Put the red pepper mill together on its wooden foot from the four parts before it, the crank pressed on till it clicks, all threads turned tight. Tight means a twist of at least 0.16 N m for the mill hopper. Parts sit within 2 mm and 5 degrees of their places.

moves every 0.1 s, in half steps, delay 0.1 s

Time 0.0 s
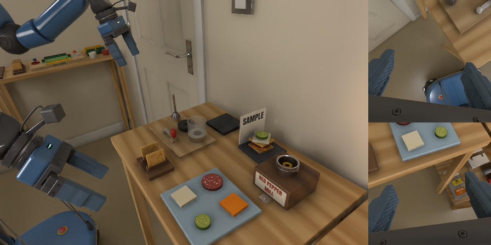C531 R457580331569572506528481406094e340538352 L451554452530595498476506403094e359530452

hold
B501497504
B503488515
B507476530
B511465544
B515457555
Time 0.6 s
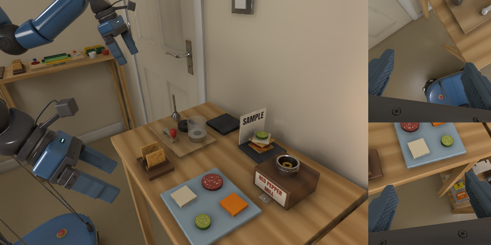C531 R466580336569571512536481409094e349538347 L450554456530595501484505401094e360530448

B517450564
B519446569
B520446571
B519448570
B517451565
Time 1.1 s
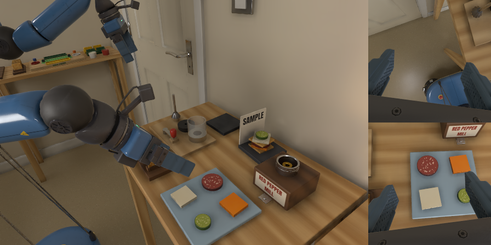C531 R498581352563572530558481421094e380538333 L451554464528595509510506401094e364530434

B515457557
B512465546
B508475533
B504486518
hold
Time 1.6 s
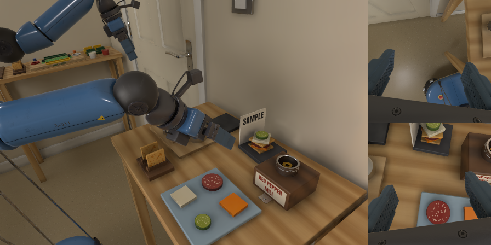C531 R514581367557572539570482431094e400538329 L450555469526596513526506404094e369530426

hold
hold
hold
hold
hold
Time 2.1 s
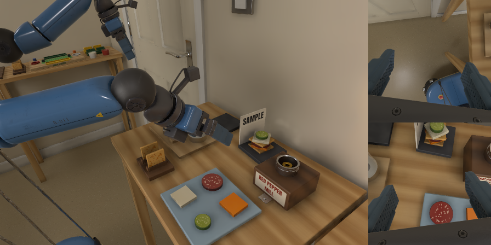C531 R512580367558572539570481431094e400538330 L448554470527595513526506403094e368530426

hold
hold
hold
hold
R489494524500498500460
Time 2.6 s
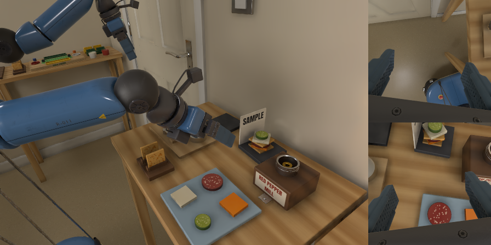C531 R512580367558572539570481431094e400538329 L449554470527595513526506403094e369530426

R480492549498494504460
R470490573496488508460
R463486591496480512460
R457486599496476514460
R455484601496474514473
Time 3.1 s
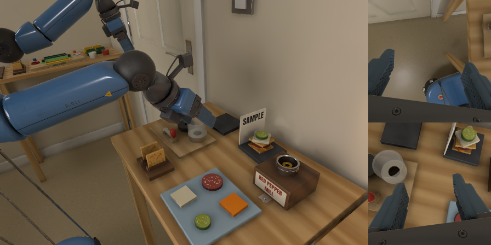C531 R502577390545578544581485444041e404538328 L449555470527595513526506403094e369530426

R455484599498472514500
R455484599498472514500
R455484599500472514500
R457484599500472514500
R457484599502472512500
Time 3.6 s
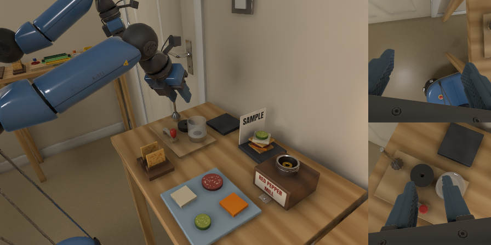C531 R491573414525583550593494464036e416538335 L449554470527595513526506403094e369530426

R459486593504476510500
R470498567502484508500
R483510539
R491510516
R498504502
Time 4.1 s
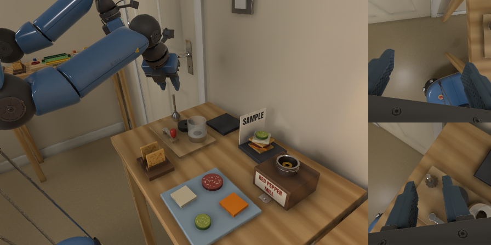C531 R484573430514583553597500476036e422537342 L449555470527595513526506403094e369530426

R500500498
hold
R500504502
R502522510
R503540520
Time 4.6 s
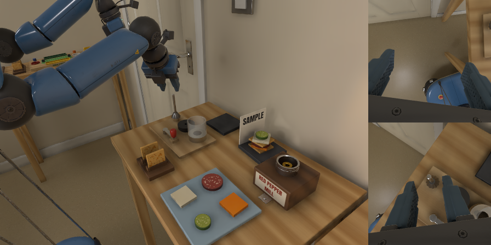C531 R485576431514583554597500476036e422537342 L449555470527595513526506403094e369530426

R505550528502498500500
R507552532
R507544528500500500500
R503530520
R502512510
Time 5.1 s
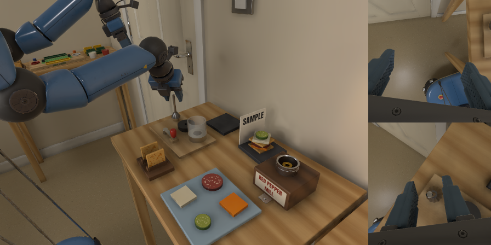C531 R486588439513583554597500476036e425536347 L449555470527595513526506403094e369530426

hold
R500498498
R500500498500500500464
hold
hold
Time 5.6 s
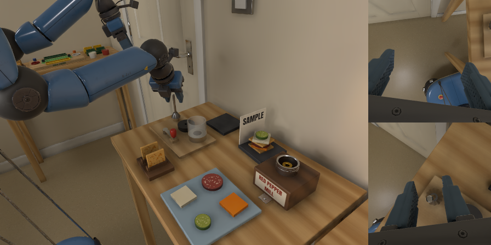C531 R486588439513583554597500476036e425536347 L449554470527595513526506403094e369530426

hold
hold
hold
hold
hold
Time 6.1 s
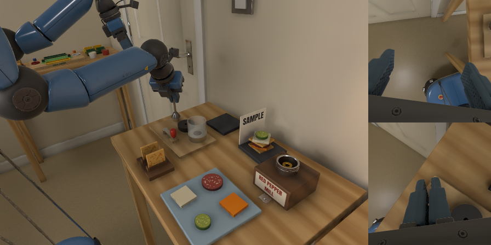C531 R486588439513583554597500476007e425536347 L449555470527595513526506403094e369530426

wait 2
R500480498
R506462492
R521452473500504500500
R538448453500508502500
R550450438498516502500
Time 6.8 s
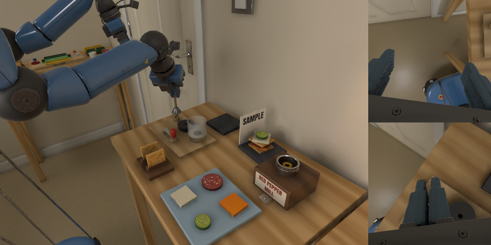C531 R489580435514583554597500474007e426536346 L449555470527595513525506403094e369530426

R558454430496524502500
R560458428494528502500
R560458428496530502500
R562462428496530500500
R563468426498530500500
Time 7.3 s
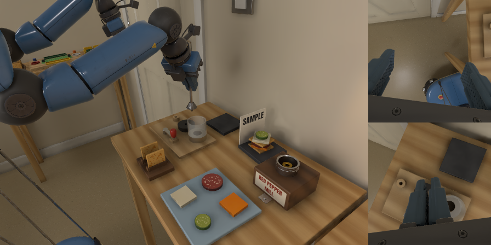C531 R506568415524585546588501452007e428536343 L449555470527595513525506403094e369530426

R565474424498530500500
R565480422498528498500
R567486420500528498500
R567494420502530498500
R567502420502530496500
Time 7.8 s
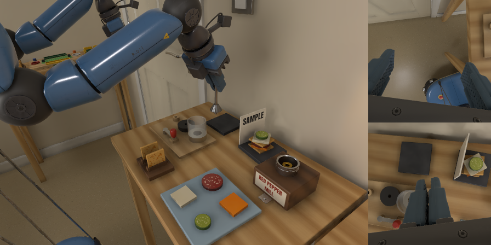C531 R524563394536585538571500430007e433536341 L449555470527595513525506403094e369530426

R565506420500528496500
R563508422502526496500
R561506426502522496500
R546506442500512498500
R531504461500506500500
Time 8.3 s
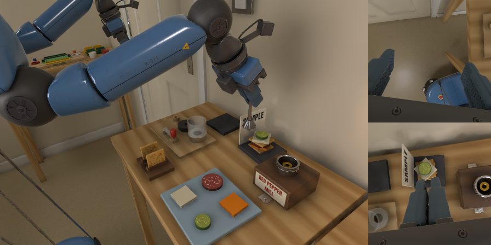C531 R542565372547583529553500415000e439534338 L449555470527595513525506403094e369530426

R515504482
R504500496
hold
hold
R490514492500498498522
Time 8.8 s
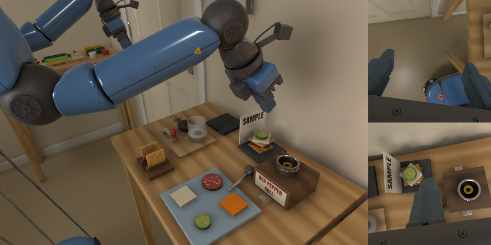C531 R544565370547583529552500415000e440534337 L449555470527595513526506403094e369530426

R481532483502496498500
R471550477506490494500
R465558473508486488500
R459564469510484486500
R459564469510484486500
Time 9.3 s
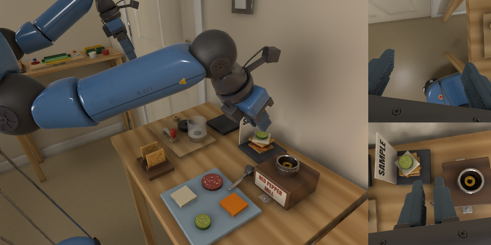C531 R538577364549579537559501419022e428537333 L449555470527595513525506403094e369530426

R459564471508484488500
R463560475506486488500
R477550481504492492500
R488536490502496496500
R496518498
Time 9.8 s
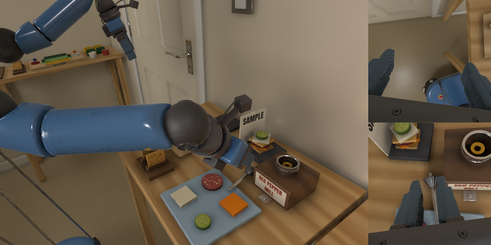C531 R529592358552571548568500427022e419538331 L449554470527595513526506403094e369530426

hold
hold
hold
hold
R500520500502500500500
R500540500
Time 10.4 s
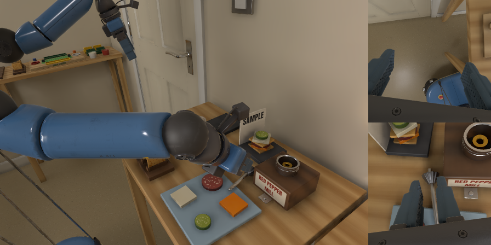C531 R529594358552571548568500427022e420538331 L449555470527595513525506403094e369530426

R500546498500502498500
R500544500500502498500
R498534500
R498522500
hold
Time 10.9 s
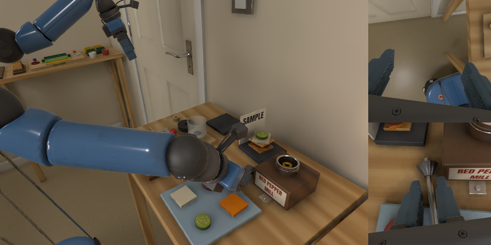C531 R528606358553570548568500426022e422538331 L449555470527595513525506403094e369530426

R500502500
hold
R500500500500500500478
hold
R500498500
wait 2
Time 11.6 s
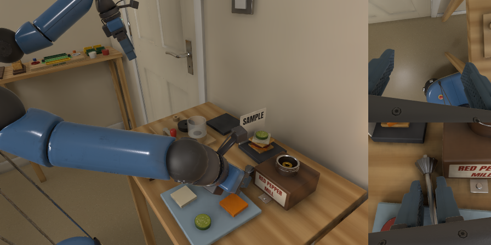C531 R529606358553570548568500426007e422538331 L449555470527595513525506403094e369530426

hold
hold
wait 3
R500480500
R500462500498498498500
R500456500490490492500
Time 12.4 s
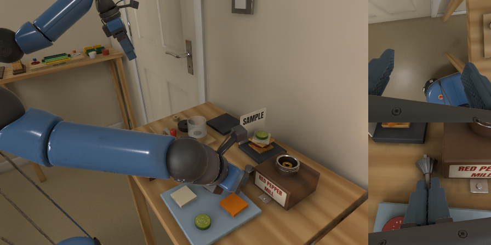C531 R529603358553570548568500426006e421538331 L449555470527595513525506403094e369530426

R500460500481480483500
R502470500473474479500
R504478500471472477500
R504482500471472477500
R504482502471472479500
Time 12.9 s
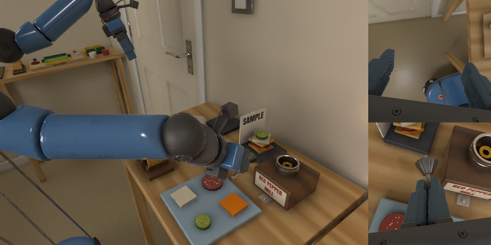C531 R529595358555571544579473445006e418538332 L449555470527595513526506403094e369530426

R502482502469472479500
R502482502469472479500
R504484502469472479500
R506482504469472479500
R506484504469472481500
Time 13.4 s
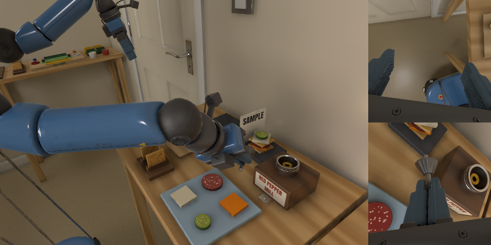C531 R530591358558572538581445480006e417538332 L449555470527595513526506403094e369530426

R506484504469472481500
R506484504469472481500
R506482504469472483500
R506482504467472483500
R508484506467472483500
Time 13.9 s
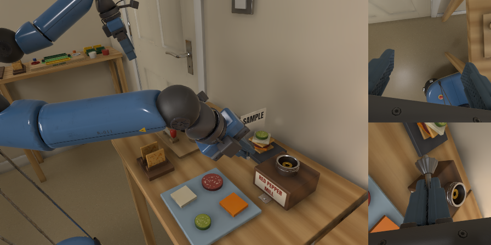C531 R532586360561572532570431520006e417538332 L449555470527595513525506403094e369530426

R508486506466472485500
R508484506466472485500
R508486506466470485500
R508486506466470485500
R506484506466472485500
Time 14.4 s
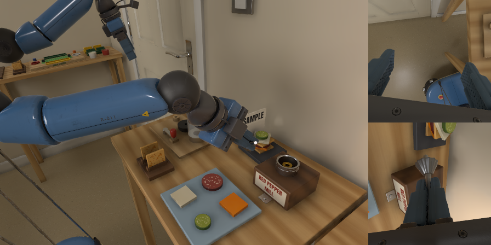C531 R534582361564572526548436560006e418538333 L449555470527595513526506403094e369530426

R506484506466472487500
R508486506466472487500
R508486506464472487500
R508484506464472489500
R508484506464472489500
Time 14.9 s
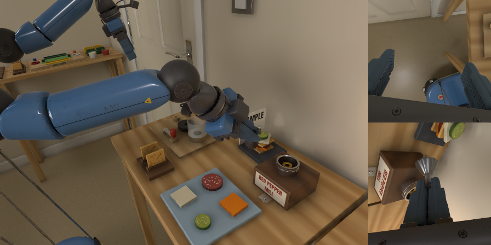C531 R536579363567571520520456588006e419538333 L449555470527595513526506403094e369530426

R508484506464472489500
R506484506464474489500
R508484508464474489500
R508482508466474491500
R510480510474480495500
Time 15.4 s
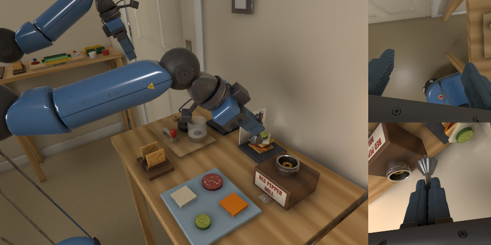C531 R539574365570570514492488599006e421538334 L449555470527595513526506403094e369530426

R510480510482486495500
R506488506490492498500
hold
hold
hold
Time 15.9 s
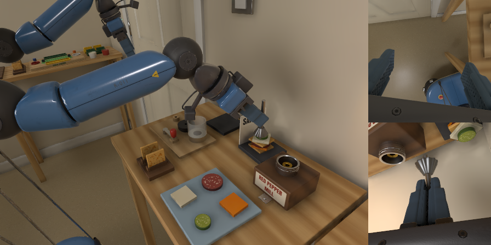C531 R540571367571570512483500599006e423538335 L449555470527595513525506403094e369530426

hold
R515500480
R531500459
R542502445
R544504441
R536518451
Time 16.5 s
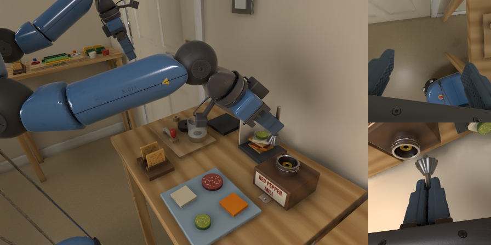C531 R548572356571570512483500599006e428537335 L449555470527595513525506403094e369530426

R523530469
R508532486
R500528496
R498522500
R498518502
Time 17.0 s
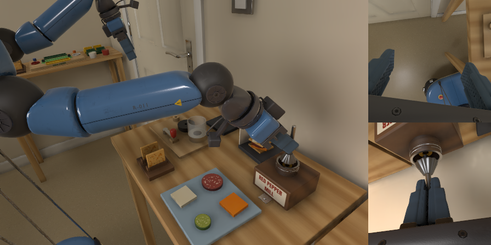C531 R551580352571570512483500599006e431536334 L449555470527595513526506403094e369530426

R500516502
R498518500500500500500
R498510500
hold
hold
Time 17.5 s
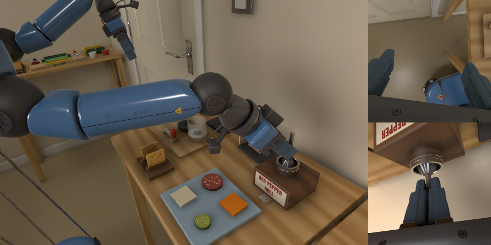C531 R552583352571569512483500599007e431536334 L449555470527595513526506403094e369530426

R498502500500500500521
hold
R500502500500500502500
hold
hold
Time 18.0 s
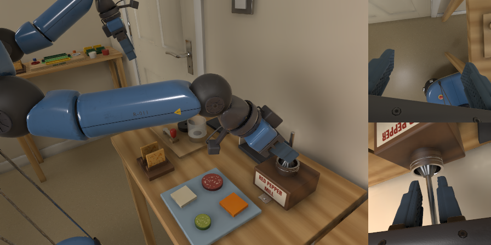C531 R552584352571569512483500599028e431536334 L449555470527595513525506403094e369530426

hold
R490488498
R472472495
R452462502494496502540
R435460520486486506540
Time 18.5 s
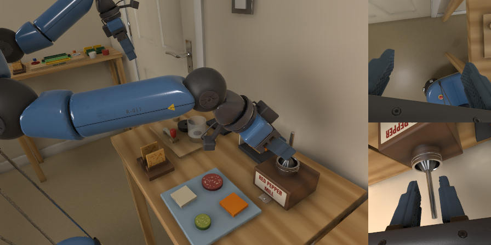C531 R546579352570570512482502598028e425538334 L449555470527595513525506403094e369530426

R432472544472470513540
R440494562455452520540
R450508572449440524539
R451514576449434526500
R449514576453430526500
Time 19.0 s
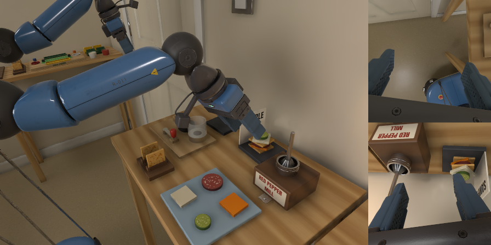C531 R529577368551585509439529574074e425537336 L449555470527595513526506403094e369530426

R449510574459428527500
R447510574463426529500
R445510574467424529500
R447508574473424529500
R447508574479422531500
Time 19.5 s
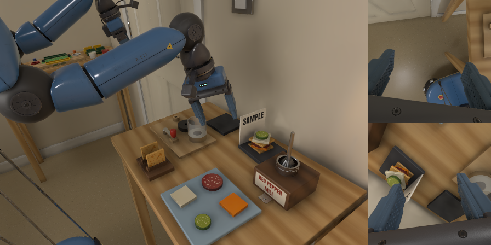C531 R515580388522597504403522504074e434535345 L449554470527595513526506403094e369530426

R449510574483422531500
R449512576489426528500
R458520561493442520500
R475532531498468510500
R490530510500488502500
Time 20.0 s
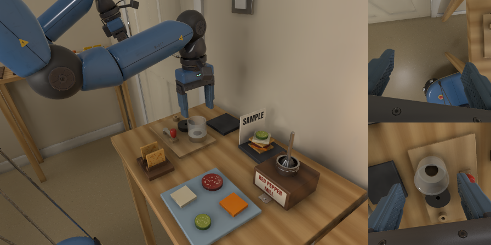C531 R503585405500600499414500448074e441530355 L449555470527595513526506403094e369530426

hold
R500502500502500500500
hold
hold
R502518500
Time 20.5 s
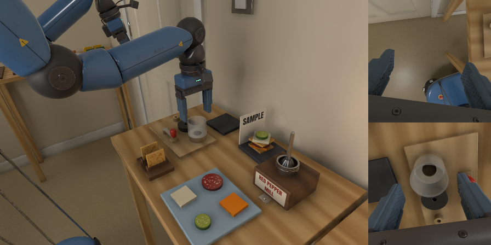C531 R503587405500600500415500447074e441530355 L449555470527595513525506403094e369530426

R502540500
R500552500
R500552500
R500542498
R500528498
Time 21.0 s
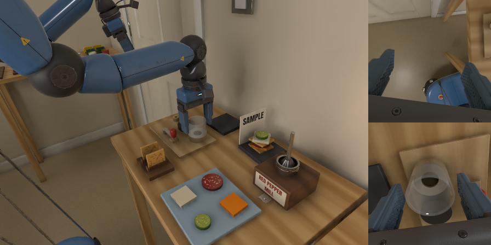C531 R503600405500600500415500447074e442530356 L449555470527595513526506403094e369530426

R498514500
hold
hold
R500500498500500500477
hold
R500498500
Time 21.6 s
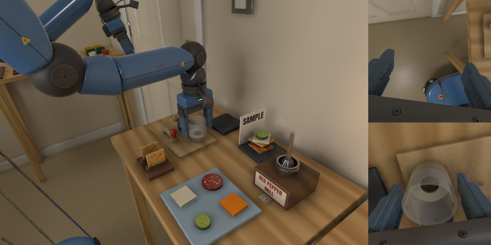C531 R503602405500600500415500447074e442530356 L449555470527595513526506403094e369530426

hold
hold
hold
hold
R500500500500500500504
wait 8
R502474498
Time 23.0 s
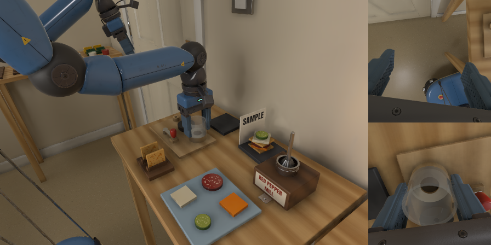C531 R503601405500600500415500447058e442530356 L449555470527595513526506403094e369530426

R506448492500498500500
R523436475500492500500
R540432455500484500500
R552434442500478500500
R556442436500472500500
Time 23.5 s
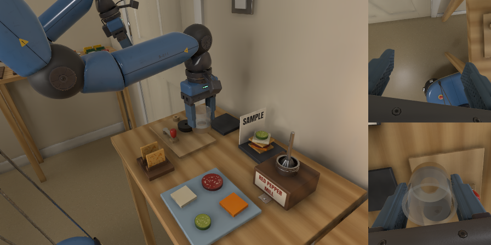C531 R510587398500600501420501440058e444530353 L449555470527595513525506403094e369530426

R558446434498472500500
R558446434498472500500
R558444436500472500500
R558446436500470500500
R558448434498470500500
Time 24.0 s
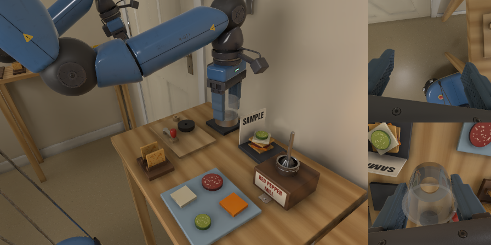C531 R528570379500600501442500419058e455526349 L449555470527595513525506403094e369530426

R560450432498472500500
R562454430500472500500
R562464430500472498500
R562484428500472498500
R560506432500472500500
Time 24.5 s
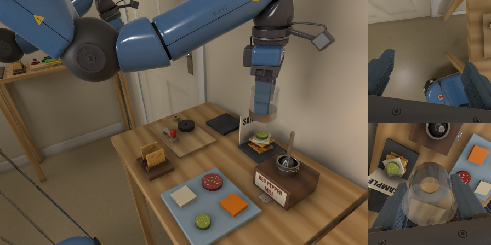C531 R543560362500600500463500407058e468518343 L449555470527595513525506403094e369530426

R546536450500474500500
R525562471498476498500
R510574488498482498500
R502570500500488498500
R498560502500492498500
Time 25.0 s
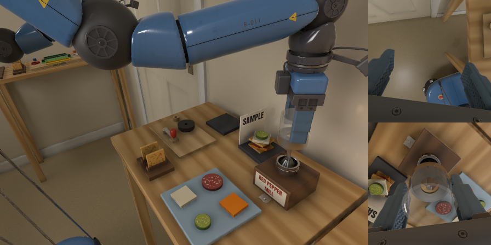C531 R552574352499600500484500401058e473514340 L449555470527595513525506403094e369530426

R498546502
R498524500
R500506500
hold
hold
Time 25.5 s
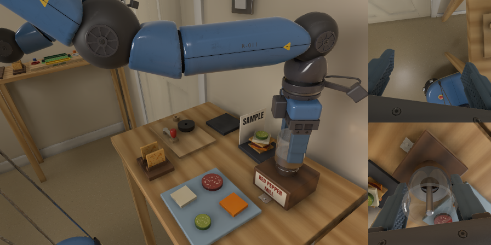C531 R552583352500600500486500401058e473514340 L449555470527595513525506403094e369530426

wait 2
R498506500
R496512500
R498514500
R498512502500508500500
R498506502500546500500
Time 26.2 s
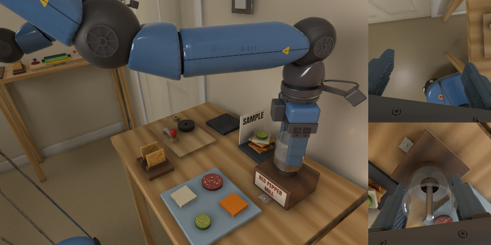C531 R552585352500600500485500401058e474513341 L449555470527595513526506403094e369530426

R498502500500586500500
R498502500500604500500
R498502500500606500500
R498502500502606500500
R498502500502608500500
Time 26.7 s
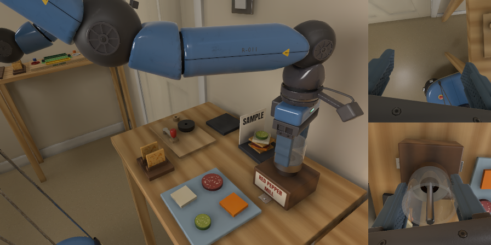C531 R552586352500600500417500444058e474513341 L449555470527595513525506403094e369530426

R498502502500608500500
R498502502500608500500
R498502502502608500500
R498502500500608500500
R498502500500606500500
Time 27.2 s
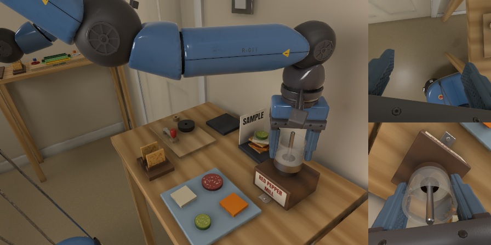C531 R552586352500600500409500542058e474513341 L449555470527595513525506403094e369530426

R498502500500606500500
R498502502500608500500
R498502500500608500500
R498502500500608500500
R498502500500608500500
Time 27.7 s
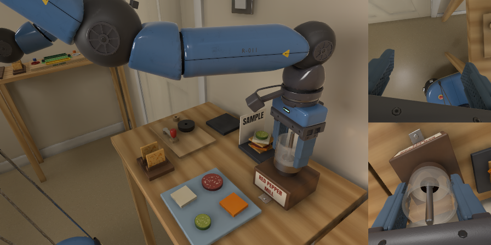C531 R552586352500600500488500599058e474513341 L449555470527595513526506403094e369530426

R498502500500608500500
R498502500500606500500
R498502500500606500500
R498502500500608500500
R498502500500608500500
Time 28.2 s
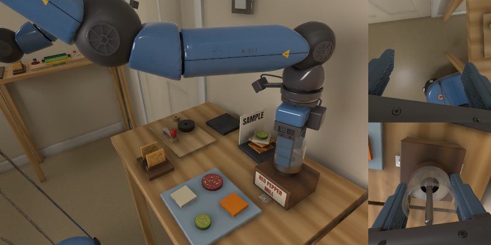C531 R552586352500600500579500562058e474513341 L449555470527595513526506403094e369530426

R498502500500608500500
R498502500500608500500
R498502500500606500500
R498502500500606500500
R498502500500608500500
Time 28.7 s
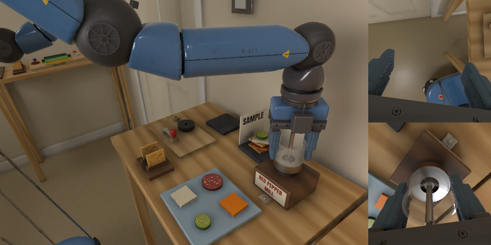C531 R552586352500600500594500465058e474513341 L449555470527595513525506403094e369530426

R498502500500608500500
R498502500500600500500
R498502500500562500500
R498502500500522500500
hold
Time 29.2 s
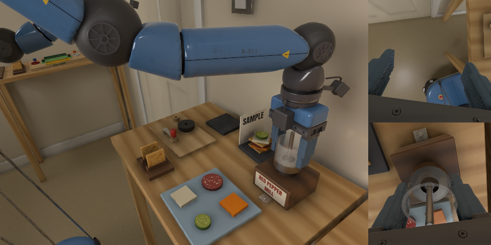C531 R552586352500600500542500409058e474513341 L449555470527595513525506403094e369530426

hold
R500498500500500500500
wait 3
R500500500500500500510
R500500500500500500509
hold
hold
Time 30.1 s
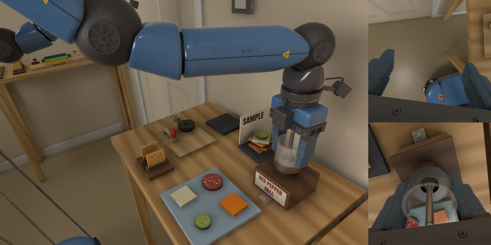C531 R552586352500600500541500409058e474513341 L449554470527595513526506403094e369530426

hold
hold
R498498500500496500500
R498498500500462500500
R498500500500418500500
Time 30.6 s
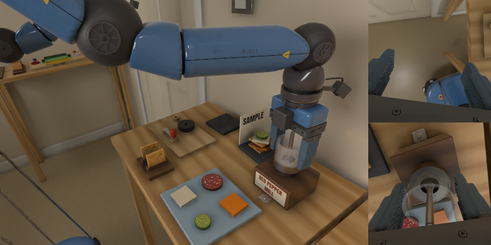C531 R552586352500600500545500411067e474513341 L449555470527595513526506403094e369530426

R498502500500396500500
R498502500500392500500
R500500500500392500500
R500498500500392500500
R500498500500392500500
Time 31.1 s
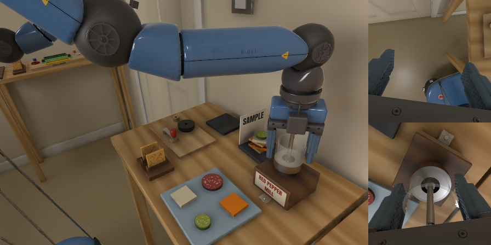C531 R552587352500600500600500498067e474513341 L449555470527595513526506403094e369530426

R498500500500392500500
R500500500500392500500
R500500500500392500500
R500498498500392500500
R498500498500392500500
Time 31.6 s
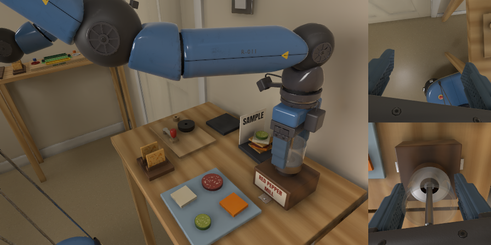C531 R551587352500600500553500585067e474513341 L449555470527595513526506403094e369530426

R500500500500392500500
R500498500500392500500
R500498500500392500500
R498500500500392500500
R500500500500392500500
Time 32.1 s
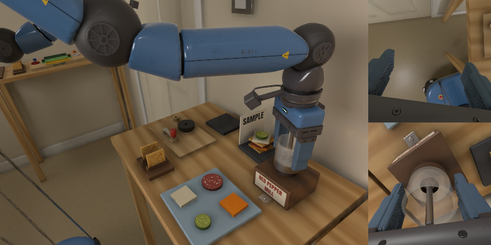C531 R551587352500600500465500594067e474513341 L449555470527595513525506403094e369530426

R500500500500392500500
R500498500500392500500
R500498500500392500500
R500498500500392498500
R498500500500394498500
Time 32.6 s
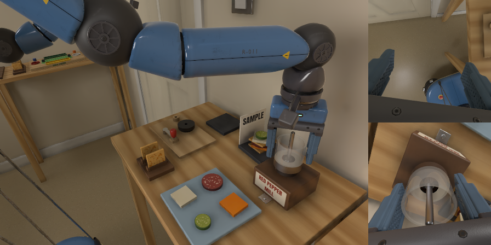C531 R552587352500600500402499518067e474513341 L449555470527595513525506403094e369530426

R498500500500428500500
R500500500500472500500
hold
R500500500500500500485
hold
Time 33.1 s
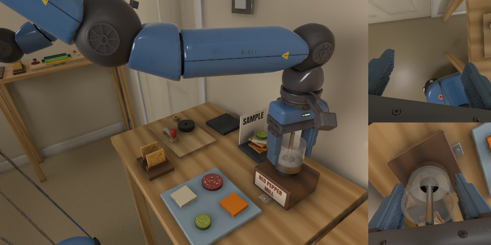C531 R552587352500600500403500475067e474513341 L449555470527595513525506403094e369530426

hold
hold
hold
hold
R498498498500504500500
R498500498500538500500
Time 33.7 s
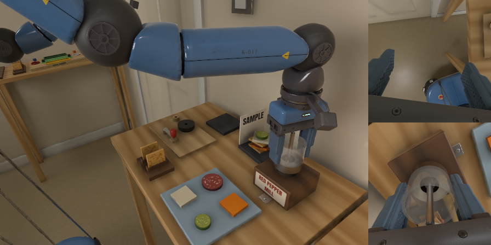C531 R552587352500600500403500476057e474513341 L449555470527595513526506403094e369530426

R498500500500580500500
R498500500500602500500
R498500500500606500500
R498500500500608500500
R498500500500608500500
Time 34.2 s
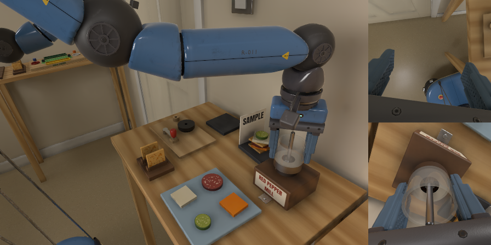C531 R552587352500600500415500553057e474513341 L449555470527595513525506403094e369530426

R498500500500608500500
R498500500500608502500
R498500500500610502500
R498500500500610500500
R498500500500608500500
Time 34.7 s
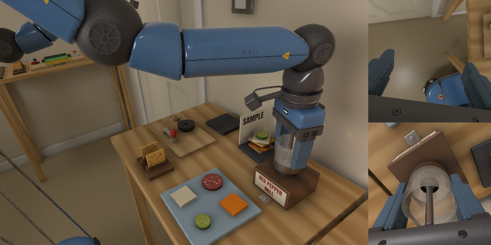C531 R552587352500600500503500600057e474513341 L449555470527595513525506403094e369530426

R498500500500608500500
R498500500500608500500
R498500500500608500500
R498500502500608500500
R498500502500610500500
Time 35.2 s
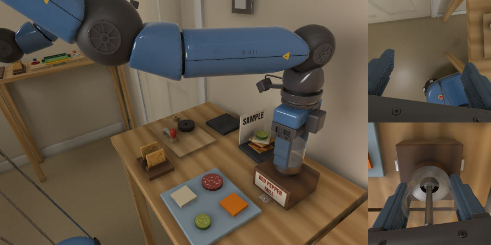C531 R552587352500600500587500550057e474513341 L449555470527595513525506403094e369530426

R498500502500610500500
R498500502500608500500
R498500502500608500500
R498500502500608500500
R498500502500608500500
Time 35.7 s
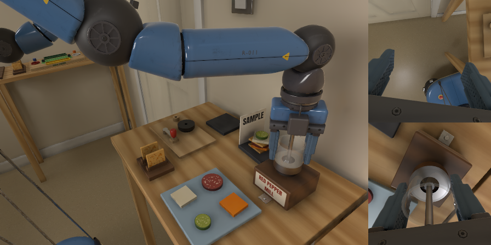C531 R552587352500600500587500451057e474513341 L449555470527595513525506403094e369530426

R498500502500604500500
R500500500500570500500
R500498500500528500500
hold
hold
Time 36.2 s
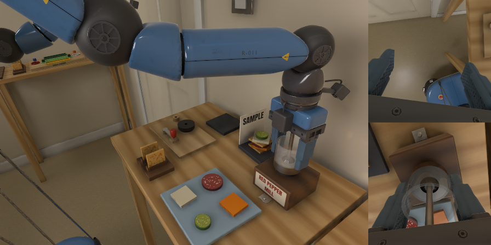C531 R551587352500600500542500409057e474513341 L449555470527595513526506403094e369530426

R500498502500500500500
R500498502500500500510
hold
hold
hold
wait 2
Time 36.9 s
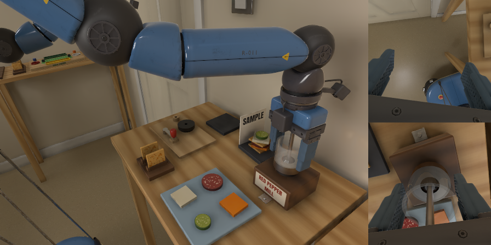C531 R552587352500600500541500409067e474513341 L449555470527595513526506403094e369530426

R498500498500498500500
R498500498500466500500
R500500498500426500500
R500500500500404500500
R500500500500400500500
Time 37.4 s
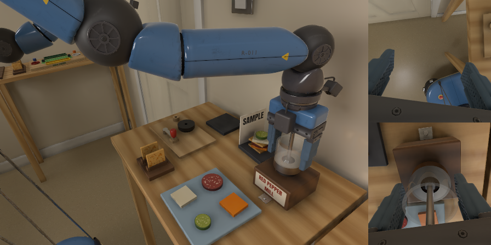C531 R552587352500600500578500437067e474513341 L449555470527595513526506403094e369530426

R498498500500400500500
R500498500500400500500
R500500500500400500500
R500500500500400500500
R498500500500400500500
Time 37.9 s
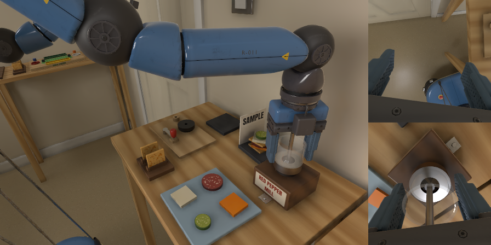C531 R551587352500600500598500518067e474513341 L449555470527595513525506403094e369530426

R500498500500400500500
R500498500500398500500
R500500500500400500500
R498500500500400500500
R498498500500402500500
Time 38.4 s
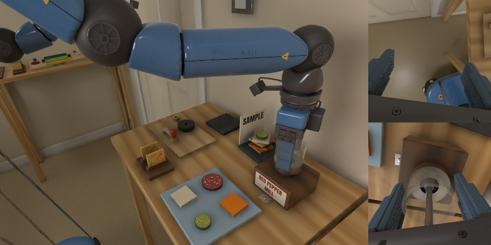C531 R551587352500600500542500591067e474513341 L449555470527595513525506403094e369530426

R500500500500434500500
R500500500500474500500
hold
R500500498500500500485
R498500498
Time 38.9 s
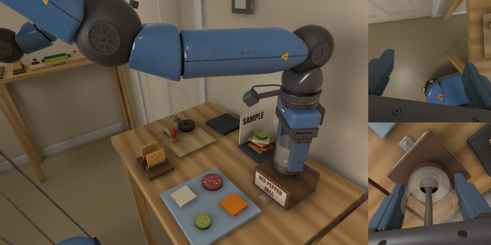C531 R552587352500600500504500600067e474513341 L449555470527595513525506403094e369530426

hold
hold
hold
hold
R500500500500504500500
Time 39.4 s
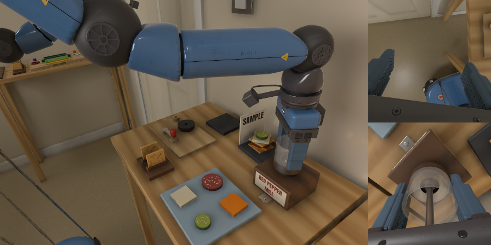C531 R551587352500600500504500600057e474513341 L449555470527595513525506403094e369530426

R500500500500536500500
R500500500500578500500
R500500500500600500500
R500500500500606500500
R500500500500606500500
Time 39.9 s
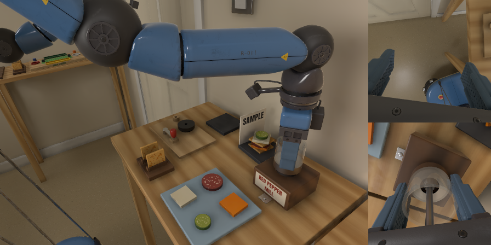C531 R551587352500600500559500581057e474513341 L449555470527595513526506403094e369530426

R500500500502606500500
R500500500502606500500
R498500500500606500500
R498500500500606500500
R498500500500604500500
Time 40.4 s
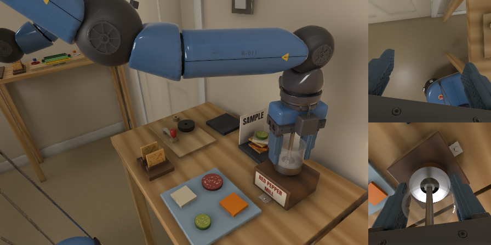C531 R552588352500600500600500493057e474513341 L449555470527595513526506403094e369530426

R498500500500586500500
R498500500500560500500
R498500500500542500500
R498500500500530500500
R498500500500524500500
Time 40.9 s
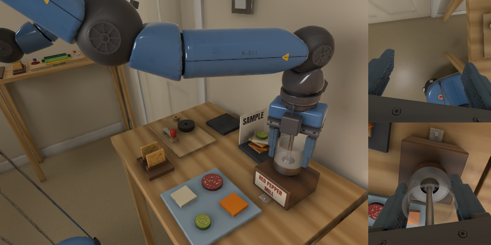C531 R552588352500600500577500436057e474513341 L449555470527595513525506403094e369530426

R498500500500520500500
R498500500500516500500
R498500500500512500500
R498500500500510500500
R500498500500500500500
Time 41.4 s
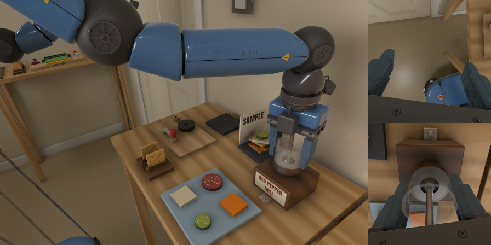C531 R552588352500600500569500427057e474513341 L449555470527595513525506403094e369530426

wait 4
R500498500500500500500
R500498500500502500511
hold
R500498500500502500500
hold
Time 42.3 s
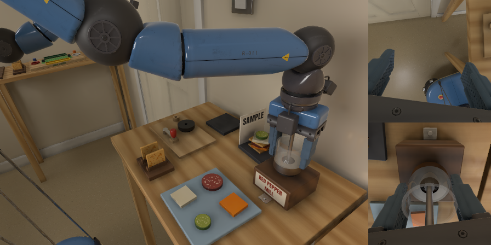C531 R552588352500600500568500427068e474513341 L449555470527595513526506403094e369530426

R498496500
R498474500
R498448502
R494424506500496500500
R486410514502490500503
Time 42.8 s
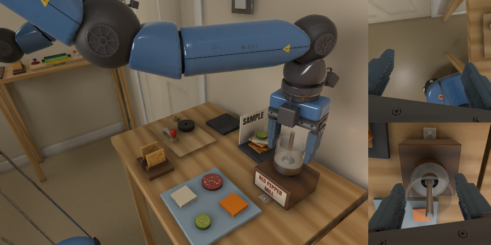C531 R551580353500600500568500426068e472515341 L449555470527595513526506403094e369530426

R469416535506488498500
R450438556510486496500
R438468572514484494500
R431494580516484493500
R431514582518486493500
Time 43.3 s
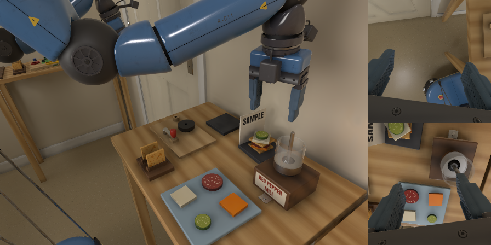C531 R540563366504600509577503436071e460524343 L449555470527595513526506403094e369530426

R433524580518486493500
R433532578518486491500
R433536578520486489500
R435540576520486489500
R437540574518486489500
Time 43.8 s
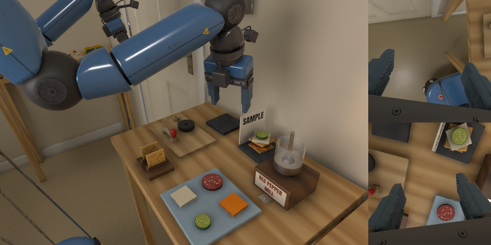C531 R521571388511596527585505447071e440533343 L449555470527595513525506403094e369530426

R437540574518486489500
R435540576518486487500
R435540576518486487500
R437540574516488487500
R440544570514490488500
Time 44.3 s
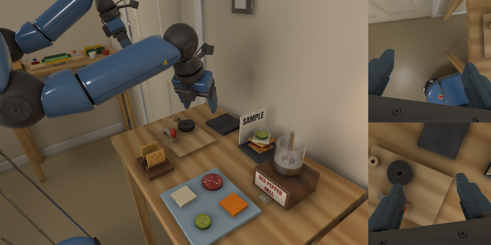C531 R504582408517588544592502460071e425537340 L449555470527595513526506403094e369530426

R444548562512492490500
R465548539
R487542516504498498500
R498526504
hold
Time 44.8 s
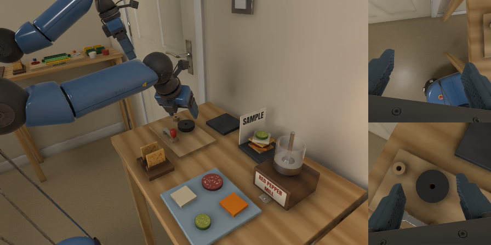C531 R494594420520583552593500465071e420538339 L449555470527595513526506403094e369530426

hold
hold
R504522506
R508542514
R508542514
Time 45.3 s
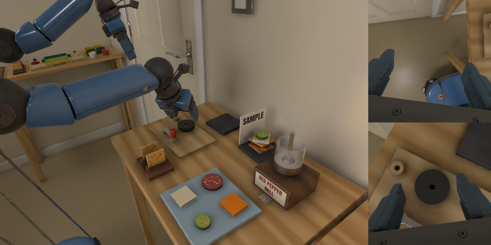C531 R494598420520583552593500465071e422538340 L449554470527595513526506403094e369530426

R506530510498502500500
R502516504
R500504502500500500500
hold
R500498500500500500476
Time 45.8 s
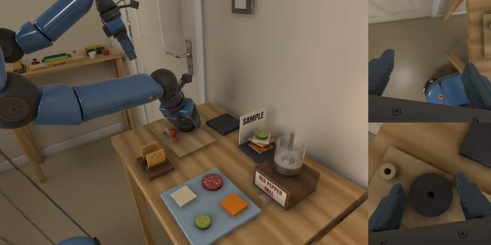C531 R495604422520584551593500464071e424537342 L449555470527595513525506403094e369530426

hold
hold
hold
hold
hold
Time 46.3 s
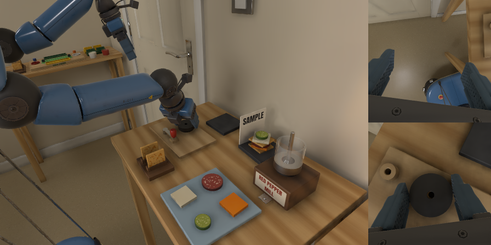C531 R495604423520584551593500464056e424537342 L449555470527595513525506403094e369530426

hold
hold
R504476492
R513454482
R531446461500506500500
R550448442498512502500
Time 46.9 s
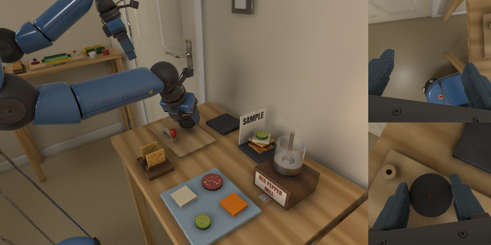C531 R500595416521584550592500461056e423537340 L449555470527595513525506403094e369530426

R558450430498516502500
R560452428498520502500
R558454430498524502500
R560452430498524500500
R560452430498524500500
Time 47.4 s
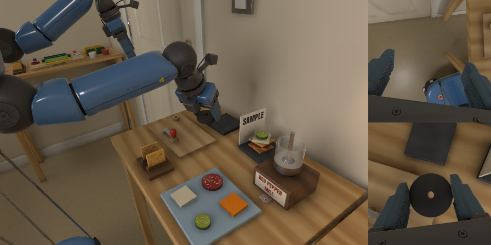C531 R517581397530585544582501443056e426537338 L449555470527595513525506403094e369530426

R560450428498524500500
R560452428498524498500
R560454428498524498500
R560454428500524500500
R561458426500522500500
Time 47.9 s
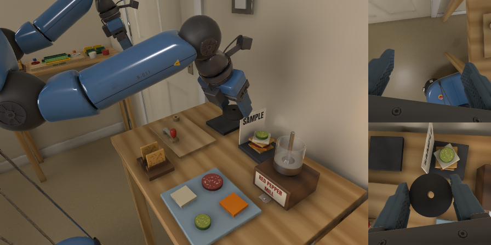C531 R532570379538585537569500428056e434536337 L449555470527595513525506403094e369530426

R563464424500522498500
R565470424502524496500
R565482422502520496500
R561492426500516498500
R546502444500510498500
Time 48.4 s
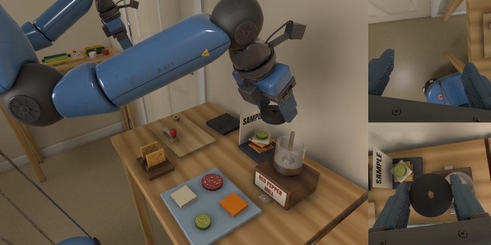C531 R550563358546584530554500416056e445532334 L449555470527595513525506403094e369530426

R529508465
R513508484500502500500
hold
R498498500
hold
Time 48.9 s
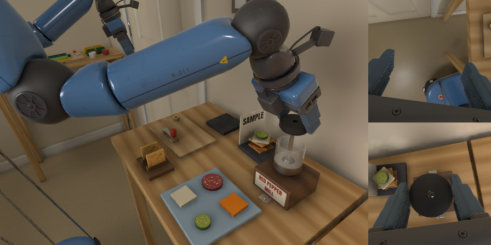C531 R554565353547584529552500415056e448531333 L449555470527595513525506403094e369530426

hold
hold
R500506500
R500514500
R500516502
R500516500
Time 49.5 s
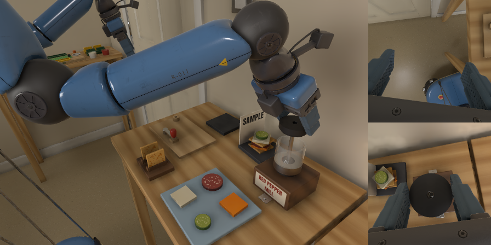C531 R554567353547584529552500415056e448531333 L449555470527595513525506403094e369530426

R498520500
R498524500
R500526500
R502522500500500498500
R500518500
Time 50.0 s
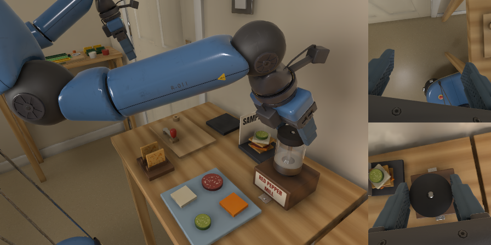C531 R554573354547584529552500415056e447531333 L449555470527595513525506403094e369530426

R500514500
R500508500
hold
hold
hold
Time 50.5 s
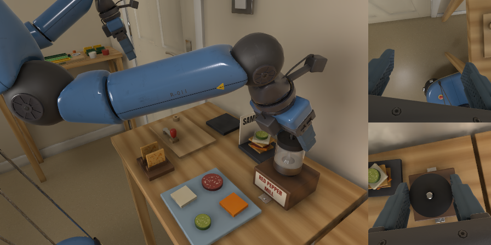C531 R554575354547583529552500415056e446532333 L449555470527595513525506403094e369530426

R500504500500500500510
hold
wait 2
R500500500
hold
R498484500
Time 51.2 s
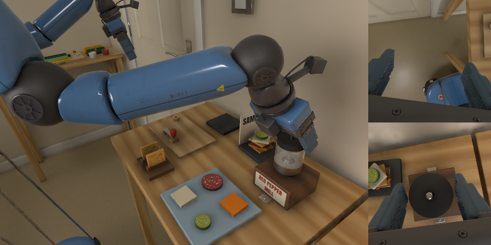C531 R554576354547583529552500415066e446532333 L449555470527595513525506403094e369530426

R498460500
R486448512498496502472
R461448533494488504500
R438464552490476504500
R426490564484462505500
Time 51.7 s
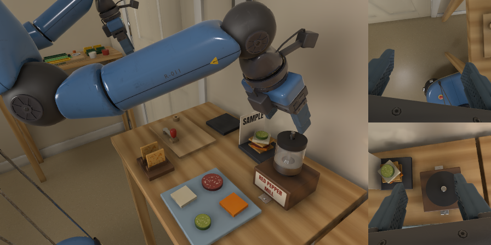C531 R546565360543585529560497420066e443533335 L449555470527595513526506403094e369530426

R420508567484454507500
R418518567484452509500
R420526565486450508500
R422530565490448508500
R420532565492448508500
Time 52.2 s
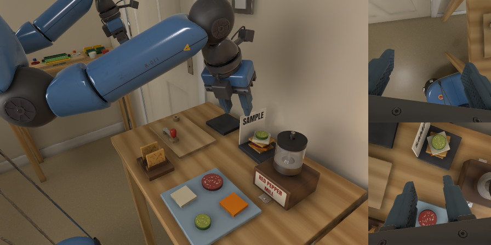C531 R524570378523592532590492456038e436535338 L449555470527595513526506403094e369530426

R420534563492448508500
R422534563496450508500
R422536563498450508500
R422536563500448506500
R422534563502448506500
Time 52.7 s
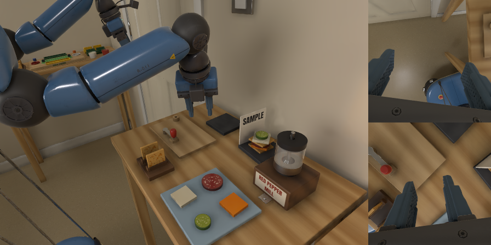C531 R502580396501594534600497504038e431536341 L449555470527595513526506403094e369530426

R422534563504448506500
R422534563508448506500
R424532561510454504500
R426532560508462504500
R440532550506474504500
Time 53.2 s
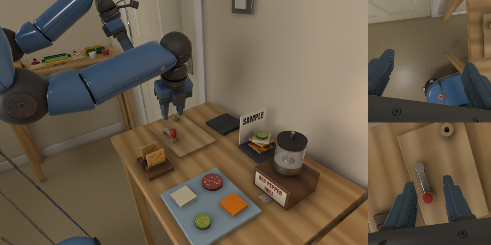C531 R481589413481592535588500548038e428536344 L449555470527595513526506403094e369530426

R463532531504488502500
R484524513502496500500
R496512504
R500502500
hold
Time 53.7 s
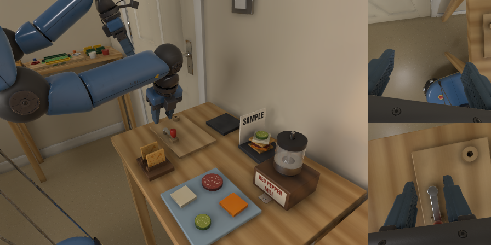C531 R476595417478591535585500553038e427536345 L449555470527595513525506403094e369530426

hold
hold
R500514500
R500532500
R502540500
R502540500502500500500
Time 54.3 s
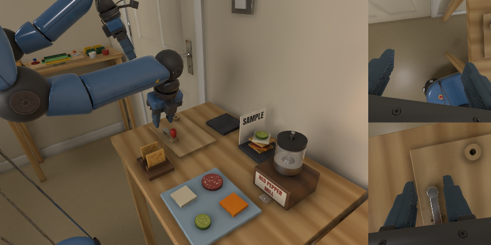C531 R476600417478591535585500553038e428536346 L449555470527595513526506403094e369530426

R502532500
R500520500
R500510502
hold
hold
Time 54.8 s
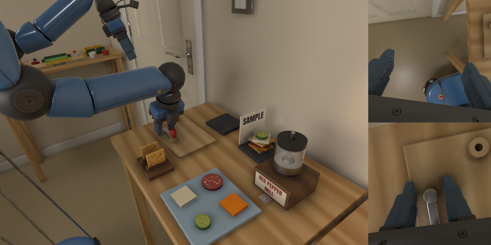C531 R476606418478591536585500553038e429536346 L449555470527595513526506403094e369530426

R500498498500500500469
hold
hold
hold
hold
hold
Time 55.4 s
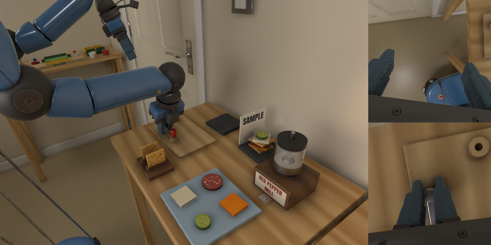C531 R476606417478591536585500553017e429536346 L449555470527595513525506403094e369530426

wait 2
R508476492
R521454483
R543452461
R566458442
R578460435
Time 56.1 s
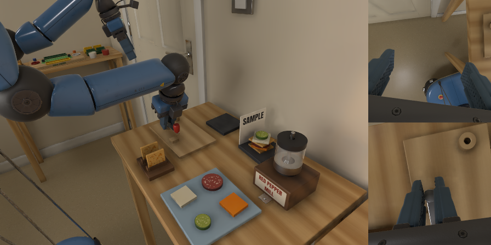C531 R483597411478591536585500553017e431535345 L449555470527595513525506403094e369530426

R578462433
R578464433
R576464433498500500500
R576462435
R576462435
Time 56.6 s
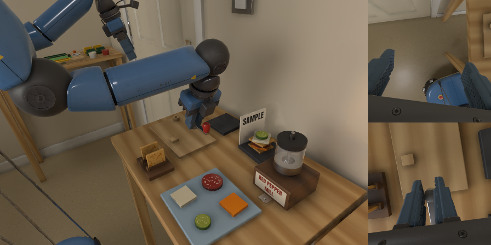C531 R504587393478591536585500553017e444532343 L449555470527595513525506403094e369530426

R578462433
R578462433
R576462433
R576462433
R576462435
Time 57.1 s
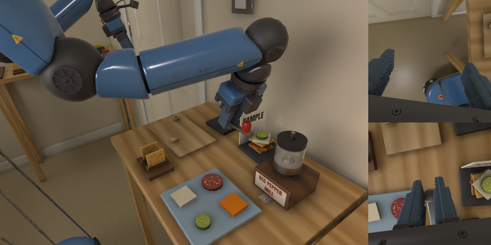C531 R528575373478591536585500553017e462523339 L449555470527595513525506403094e369530426

R576462435
R576462435
R574464436
R556476450
R537490467
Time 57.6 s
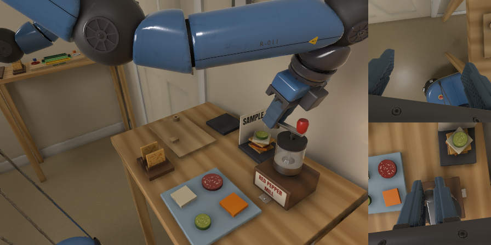C531 R547567357478591536585500553017e481506333 L449555470527595513525506403094e369530426

R517498485
hold
R498500502
hold
hold
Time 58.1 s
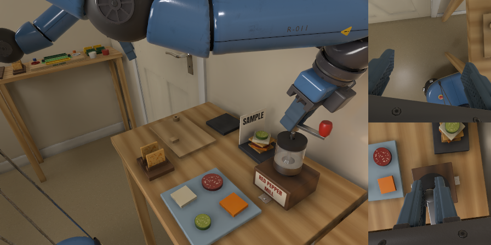C531 R550566354478591535585500553017e484503332 L449555470527595513526506403094e369530426

R500506500
R500512502
R500514502
R500514500
R500514500
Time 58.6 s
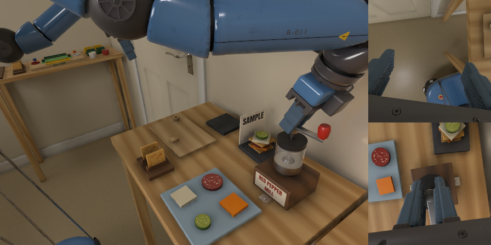C531 R550569354478591535585500553017e484502332 L449555470527595513525506403094e369530426

R500512500
R500508500
hold
hold
R500508500
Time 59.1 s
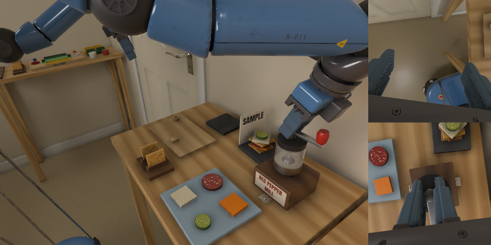C531 R550571354478591536585500553017e485501332 L449554470527595513526506403094e369530426

R500516500
R500524500
R498530500
R500530500
hold
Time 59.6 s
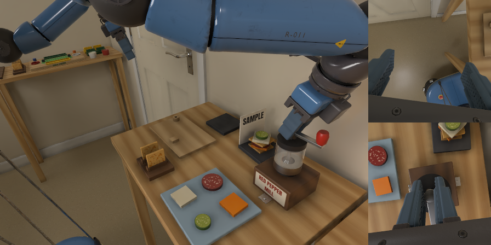C531 R550572354479591536585499553017e487499332 L448554470527595513526506403094e369530426

hold
R498522500498500500500
hold
hold
R500512502498500500500
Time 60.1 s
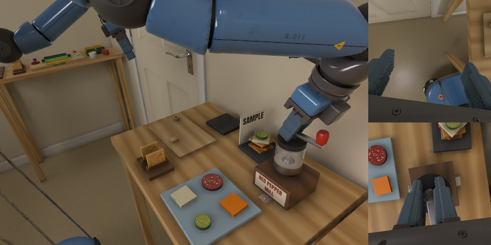C531 R550573354479591535585499553017e486499332 L448554470527595513526506403094e369530426

R498502504496500498500
R498496504496500498500
R498492502
R498490502
R498488500
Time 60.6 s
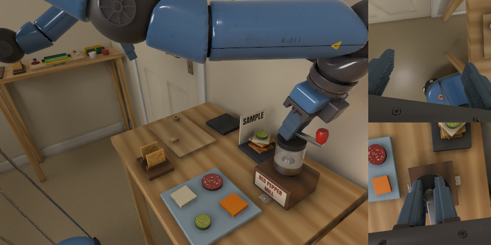C531 R550572355480592533585500553017e483504333 L449555470527596513525506403094e369530426

hold
hold
hold
R500498500
R500500500502500502500
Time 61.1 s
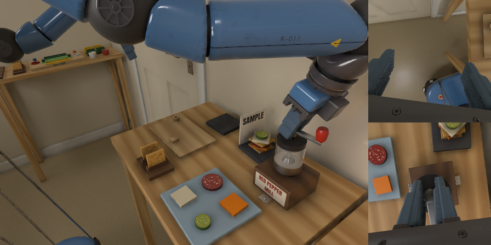C531 R550572355480592533585500553017e483503333 L449555470527595513525506403094e369530426

R500504498
R500508498504500500513
R500506498502500500500
hold
hold
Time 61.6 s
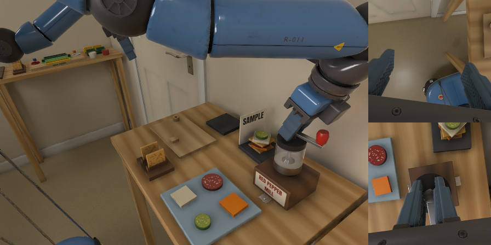C531 R550573355479591535585500553017e485501333 L449554470527595513526506403094e369530426

hold
hold
R500496500
R498476500
R496458500500500498540
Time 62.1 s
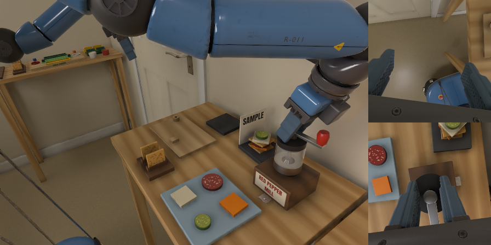C531 R550572355479591535585500553030e484502333 L449555470527595513526506403094e369530426

R490456498496502492540
R482462495495504484540
R476470495493504476536
R476480493489504470500
R476486493489504468500
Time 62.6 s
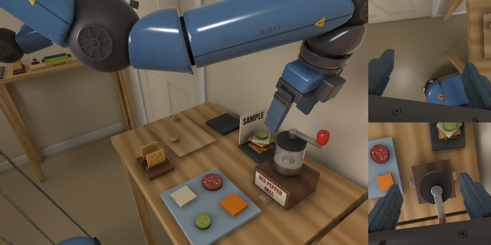C531 R547562353494595530586490551093e469518333 L449555470527595513525506403094e369530426

R476490493489504466500
R476490493489504466500
R476488493489506466500
R476488493489506466500
R474488493487504466500
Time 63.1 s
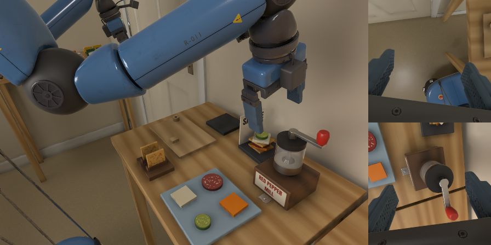C531 R540558351527594520581467549094e447531334 L449555470527595513526506403094e369530426

R474488491487504466500
R476486491489506468500
R476486493493504472500
R474488495495502480500
R480492495496502488500
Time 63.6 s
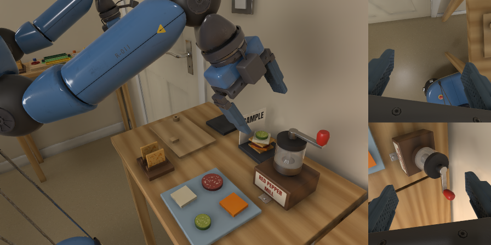C531 R533555349554584510570449550094e427537334 L449555470527595513526506403094e369530426

R490496498
R498500500
hold
hold
hold
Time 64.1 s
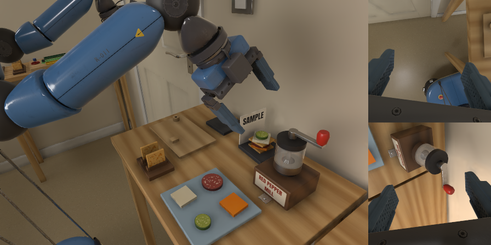C531 R531554349557582508569447550094e425538334 L449555470527595513525506403094e369530426

hold
hold
hold
hold
hold
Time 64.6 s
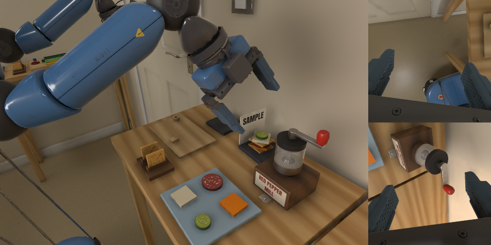C531 R531554349557582508569447550094e425538334 L449555470527595513526506403094e369530426

hold
hold
hold
hold
hold
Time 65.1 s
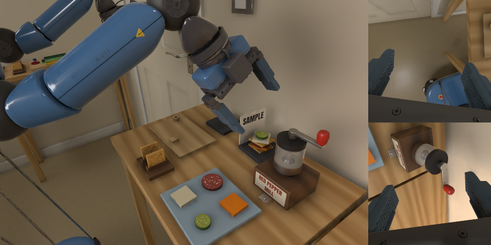C531 R531554349557582508569447550094e425538334 L449555470527595513525506403094e369530426

done
